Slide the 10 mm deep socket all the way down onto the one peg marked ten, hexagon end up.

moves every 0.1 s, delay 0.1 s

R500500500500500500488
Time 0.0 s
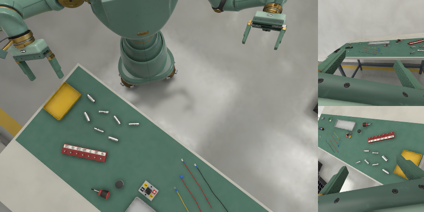C581 R405688307521573435404528500110e346697368 L601706344462508408416538538110e580753424

R503506494500498501500
R508517485499495502477
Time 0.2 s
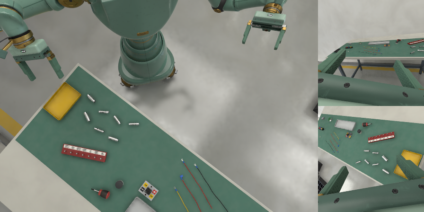C581 R405689306521573435404527499110e346697368 L601706344462508408416538538110e580753424

R514528478499493503500
R518536475499491504465
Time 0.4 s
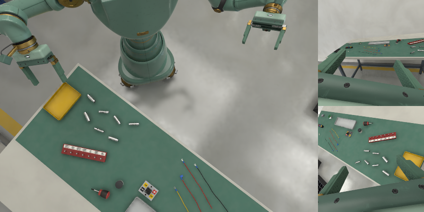C581 R408695301523574436403525494087e346699367 L601706344462508408416538538110e580753424

R520541477499491504500
R522543479498491503489e508520490 L500499501
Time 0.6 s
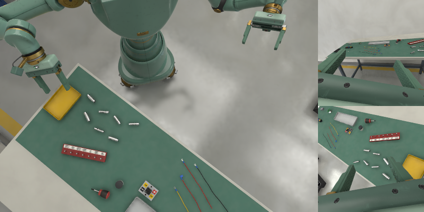C581 R411702297524574437403522489075e347699366 L601706344462508408416538538110e580753424

R523543481498491503500e512530487
R524544483498491503488e517537486
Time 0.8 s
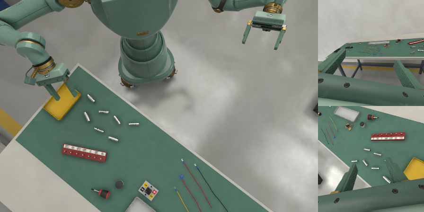C581 R417714292527574438404519482064e349706363 L601706344462508408416538538110e580753424

R525545486498491503500e520542489 L500500500
R525546488498492503489e522544492
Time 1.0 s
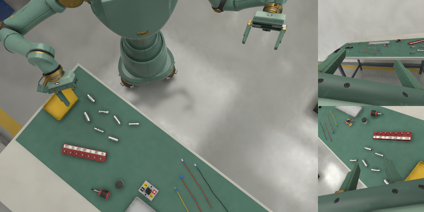C581 R422724288529574440405517475052e354715360 L601706344462508408416538538110e580753424

R525546490498492503500e523541496
R526546493498491503488e524539500
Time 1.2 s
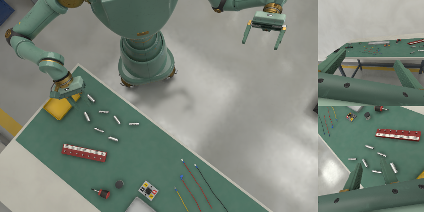C581 R427734286530574441406514469041e358723359 L601706344462508408416538538110e580753424

R526546495498490503500e524536503
R526546497498490504500e523533504
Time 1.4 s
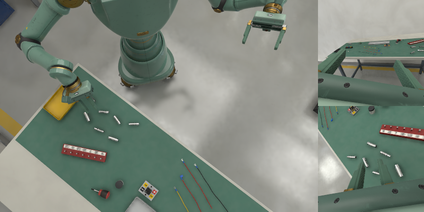C581 R432744285533575442408511462029e364731359 L601706344462508408416538538110e580753424

R527546498498489504500e523529505
R528546499497487505500e522526505
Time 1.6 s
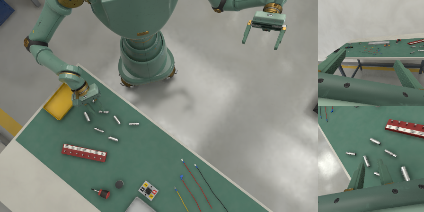C581 R438754284535575444411508455029e368738360 L601706344462508408416538538110e580753424

R525540499497488505500e519520504
R520531499497489504500e514513502
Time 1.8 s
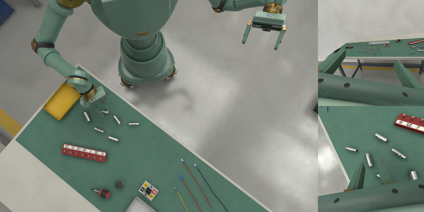C581 R444763284537575446416503447029e373742361 L601706344462508408416538538110e580753424

R513519499498492503500e509507501
R507511500499495501500
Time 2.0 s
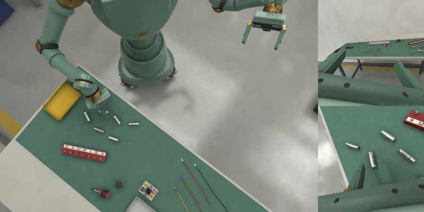C581 R447768283539576447419500441029e375744361 L601706344462508408416538538110e580753424

R503504500
hold
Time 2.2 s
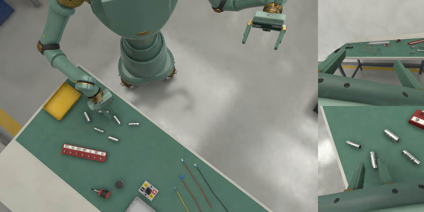C581 R447769283540575448420500440029e375744361 L601706344462508408416538538110e580753424

hold
R501508496
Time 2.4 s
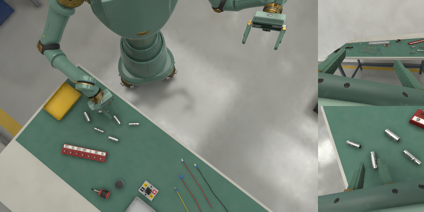C581 R447769283540575448420500440029e375744361 L601706344462508408416538538110e580753424

R502516491500500501500
R503521490
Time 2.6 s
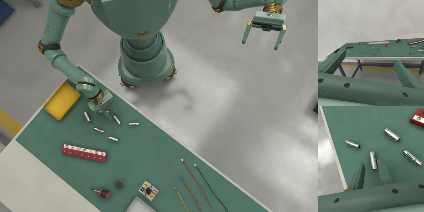C581 R448772281540576448420500440029e377745361 L601706344462508408416538538110e580753424

R504521492
R503516495
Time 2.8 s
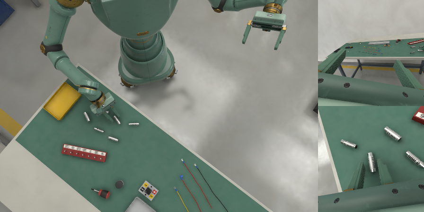C581 R448776280539576448420500440029e378746361 L601706344462508408416538538110e580753424

R502508498
R501503499
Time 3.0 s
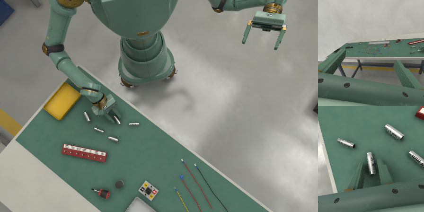C581 R449779279539576448420500439029e380747361 L601706344462508408416538538110e580753424

R500501500
hold
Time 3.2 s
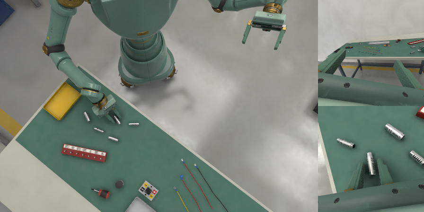C581 R449780279539576448420499440029e380747361 L601706344462508408416538538110e580753424

R500500500500500500471
hold
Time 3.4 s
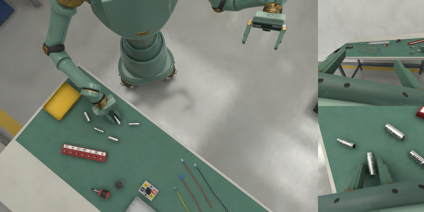C581 R449780279539576448420499440013e380747361 L601706344462508408416538538110e580753424

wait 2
R500499500
R500494500
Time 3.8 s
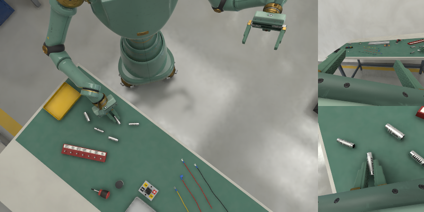C581 R449780279539576448420499440013e380747361 L601706344462508408416538538110e580753424

R500487500501501499500e500500498
R499477500502505497500
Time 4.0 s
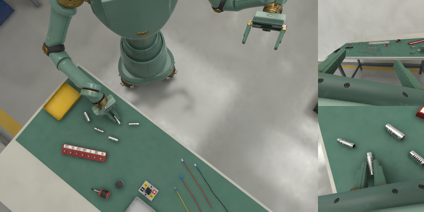C581 R449778279539576448420500440013e380747360 L601706344462508408416538538110e580753424

R499470500504510494500
R498470498505513492500
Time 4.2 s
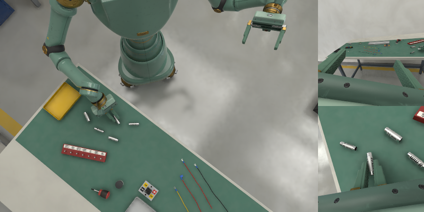C581 R449773279539575447417503444013e380746359 L601706344462508408416538538110e580753424

R498477498505514491500
R499487498504509494500
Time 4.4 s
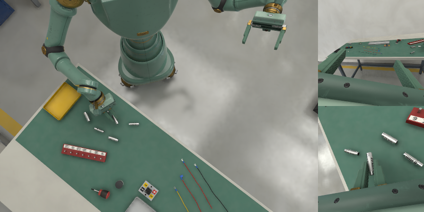C581 R449766278538575446412511453013e380746358 L601706344462508408416538538110e580753424

hold
hold
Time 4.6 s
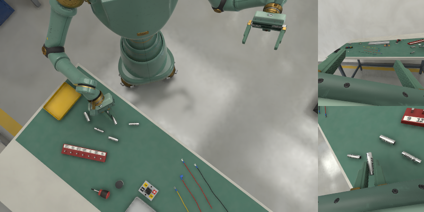C581 R449764278538575446411515458013e380746358 L601706344462508408416538538110e580753424

hold
R500498501501504497500
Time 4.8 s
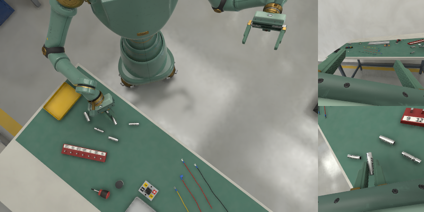C581 R449764278538575446411515458013e380746357 L601706344462508408416538538110e580753424

R499497500503510494500e507506504
R498496498506515491500
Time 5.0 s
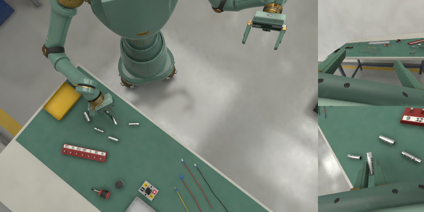C581 R449764278538575445409518462013e381747358 L601706344462508408416538538110e580753424

R496495496507519488500
R493494493508523485500
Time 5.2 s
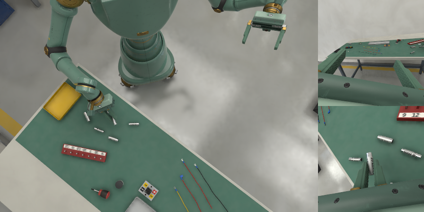C581 R448763277537575445407527475013e383748359 L601706344462508408416538538110e580753424

R491493490509525483500e512509502
R489493488510526482500e514508501
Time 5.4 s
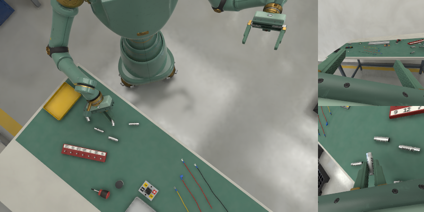C581 R446762275536574442408539494013e386750359 L601706344462508408416538538110e580753424

R487493486509526482500e513507500
R485493484508526482500e513505498
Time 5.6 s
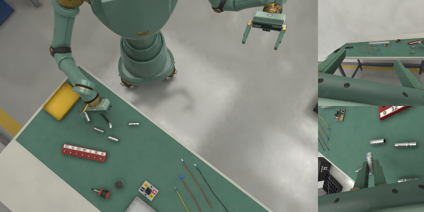C581 R444760273534573441415551514013e388751359 L601706344462508408416538538110e580753424

R483494482508526482500e513504497
R482494480508526481500e513503495
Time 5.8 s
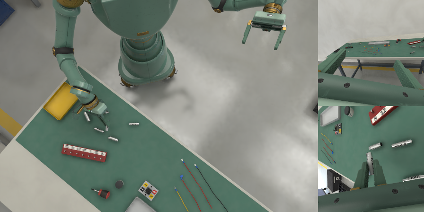C581 R441759269533572439428561533013e391752359 L601706344462508408416538538110e580753424

R481495480508525481500e514502494
R480496480508525481500e514502493
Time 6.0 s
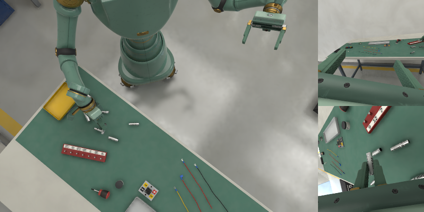C581 R437758265531572438445567550013e394753357 L601706344462508408416538538110e580753424

R479495479508526481500e514500491
R480496478507525481500e514499490
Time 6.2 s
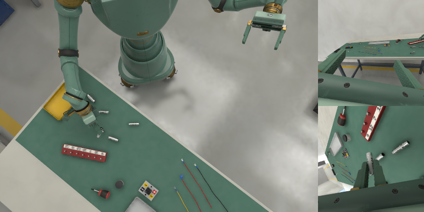C581 R432757260530571436466570562013e397753355 L601706344462508408416538538110e580753424

R480497478507525481500e515498490
R480498479506525481500
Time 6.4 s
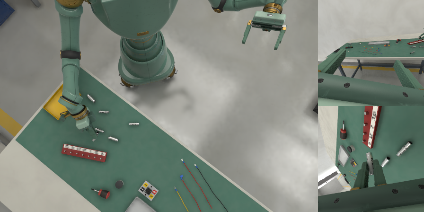C581 R429757257529571435483570569013e399753354 L601706344462508408416538538110e580753424

R480498479506525480500
R481499480506525480500
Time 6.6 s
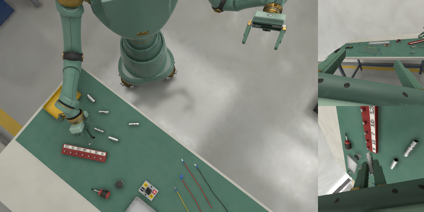C581 R424757251526570433513566574013e403752351 L601706344462508408416538538110e580753424

R481500481506525480500
R483502483505525479500
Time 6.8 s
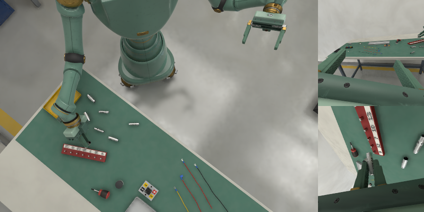C581 R420757246524569432536559572013e406750348 L601706344462508408416538538110e580753424

R484502484505525479500
R486503486505525479500
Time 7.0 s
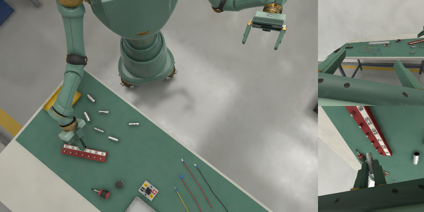C581 R417757244523568431553551568013e407750347 L601706344462508408416538538110e580753424

R488505488504524479500e518498493
R490507491504524479500
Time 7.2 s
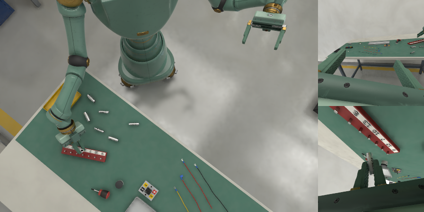C581 R413758240520568429576535555013e412749345 L601706344462508408416538538110e580753424

R493507493504524479500
R495507496503522482500
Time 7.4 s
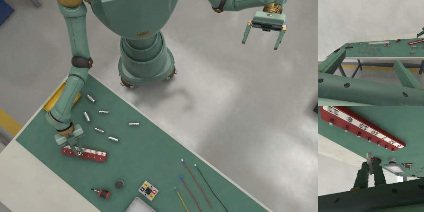C581 R411760238518567428589520541013e416749344 L601706344462508408416538538110e580753424

R497507498502518485500
R499507500501511490500
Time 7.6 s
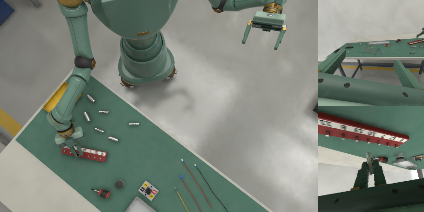C581 R411762237516566427596507527013e419749344 L601706344462508408416538538110e580753424

R500507500501505495500
R500506500
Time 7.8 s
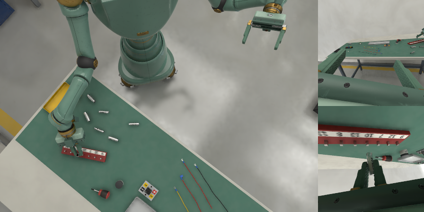C581 R411763237515566426598501521013e419749344 L601706344462508408416538538110e580753424

R500503500
hold
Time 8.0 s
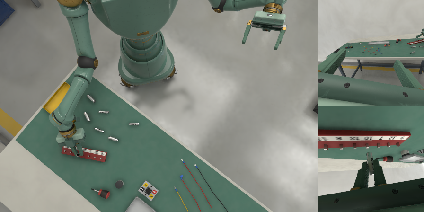C581 R411765237515566426598500520013e420749345 L601706344462508408416538538110e580753424

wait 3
R499500500
R499502499500499500500
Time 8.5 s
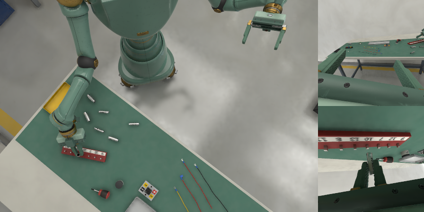C581 R411765237515566426598500520013e419749345 L601706344462508408416538538110e580753424

R499503498
R499504498
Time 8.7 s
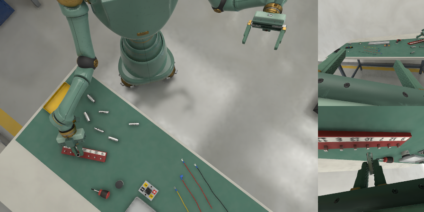C581 R410765236515566427598500521013e419749344 L601706344462508408416538538110e580753424

R500505499
R500504500
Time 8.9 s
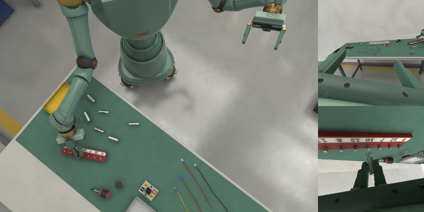C581 R410766236516566427598500521013e419749344 L601706344462508408416538538110e580753424

R500504501
R500504501
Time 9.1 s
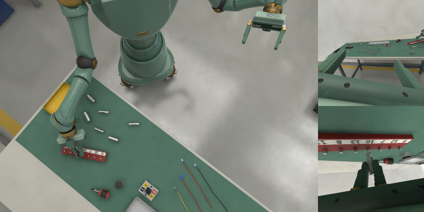C581 R410767236515566427598500521013e418749345 L601706344462508408416538538110e580753424

R500505500
R500505500
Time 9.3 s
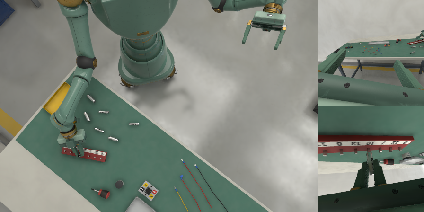C581 R410768236515566427598500521013e418750345 L601706344462508408416538538110e580753424

R500505501
R500505501
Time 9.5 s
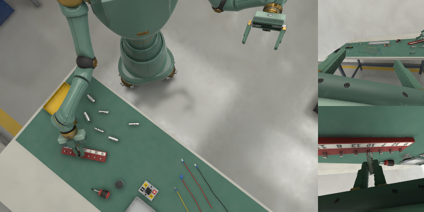C581 R410770236515566427598500521013e418750345 L601706344462508408416538538110e580753424

R500505500
R500503500
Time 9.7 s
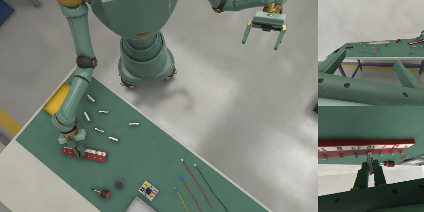C581 R410771236515566427598500521013e418750345 L601706344462508408416538538110e580753424

hold
hold
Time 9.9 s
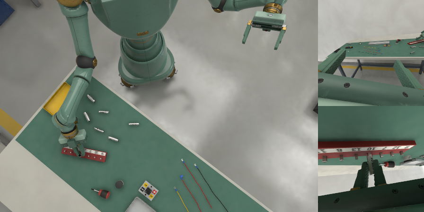C581 R410771236515566426598500521013e418750346 L601706344462508408416538538110e580753424

R500501500500500500521
hold
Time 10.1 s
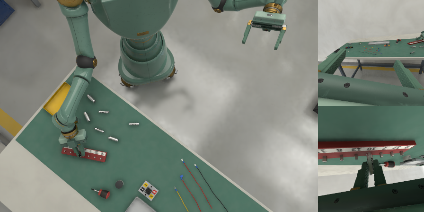C581 R410771236515566426598500521017e418750346 L601706344462508408416538538110e580753424

hold
hold
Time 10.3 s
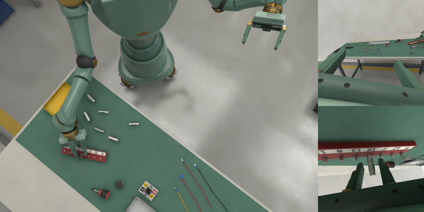C581 R410772236515566426598500521034e418750346 L601706344462508408416538538110e580753424

R499498502
R498492506
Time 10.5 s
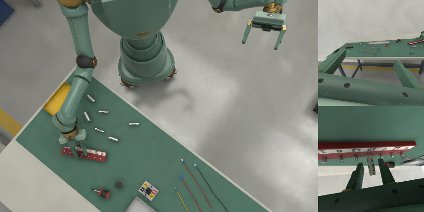C581 R410772236515566426598500521034e418750346 L601706344462508408416538538110e580753424

R498484510500500500511
R497473516
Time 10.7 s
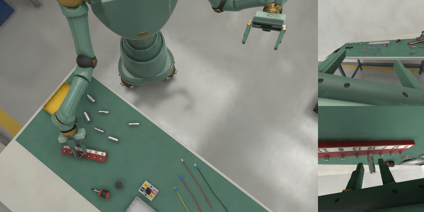C581 R410768238515566426598500521042e418751347 L601706344462508408416538538110e580753424

R496464520
R495459521
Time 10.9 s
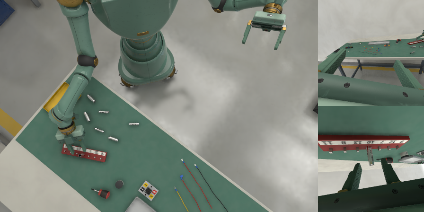C581 R409761242515566426598500521045e419752348 L601706344462508408416538538110e580753424

R496459519
R496463515e508493491
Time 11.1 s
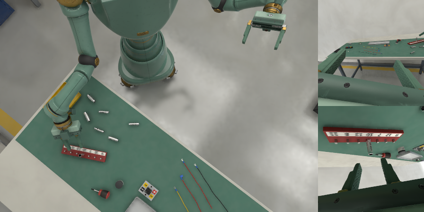C581 R408752247515566426598500521045e421751347 L601706344462508408416538538110e580753424

R497469511
R499481506
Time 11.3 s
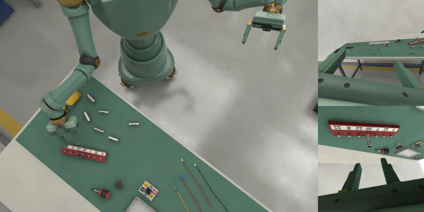C581 R408746248515566426598500521045e422750346 L601706344462508408416538538110e580753424

R499493502
hold
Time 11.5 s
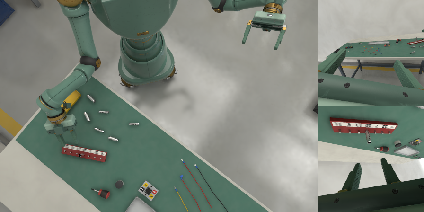C581 R407743249515566426598500521045e423749344 L601706344462508408416538538110e580753424

hold
hold
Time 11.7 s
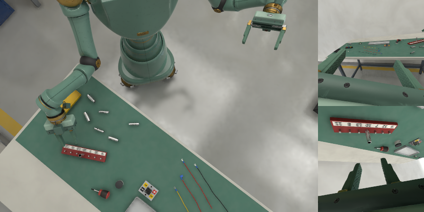C581 R407743249515566426598500521045e423749344 L601706344462508408416538538110e580753424

hold
hold
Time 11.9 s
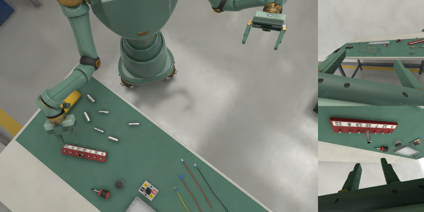C581 R407743249515566426598500521045e423749344 L601706344462508408416538538110e580753424

hold
hold
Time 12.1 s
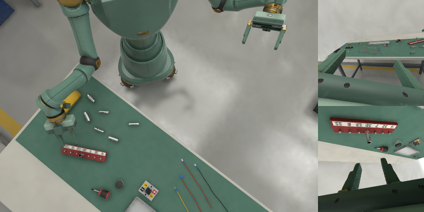C581 R407743249515566426598500521045e423749344 L601706344462508408416538538110e580753424

hold
hold
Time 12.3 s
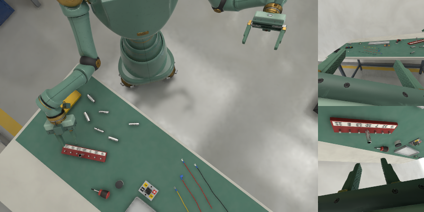C581 R407743249515566426598500521045e423749344 L601706344462508408416538538110e580753424

done
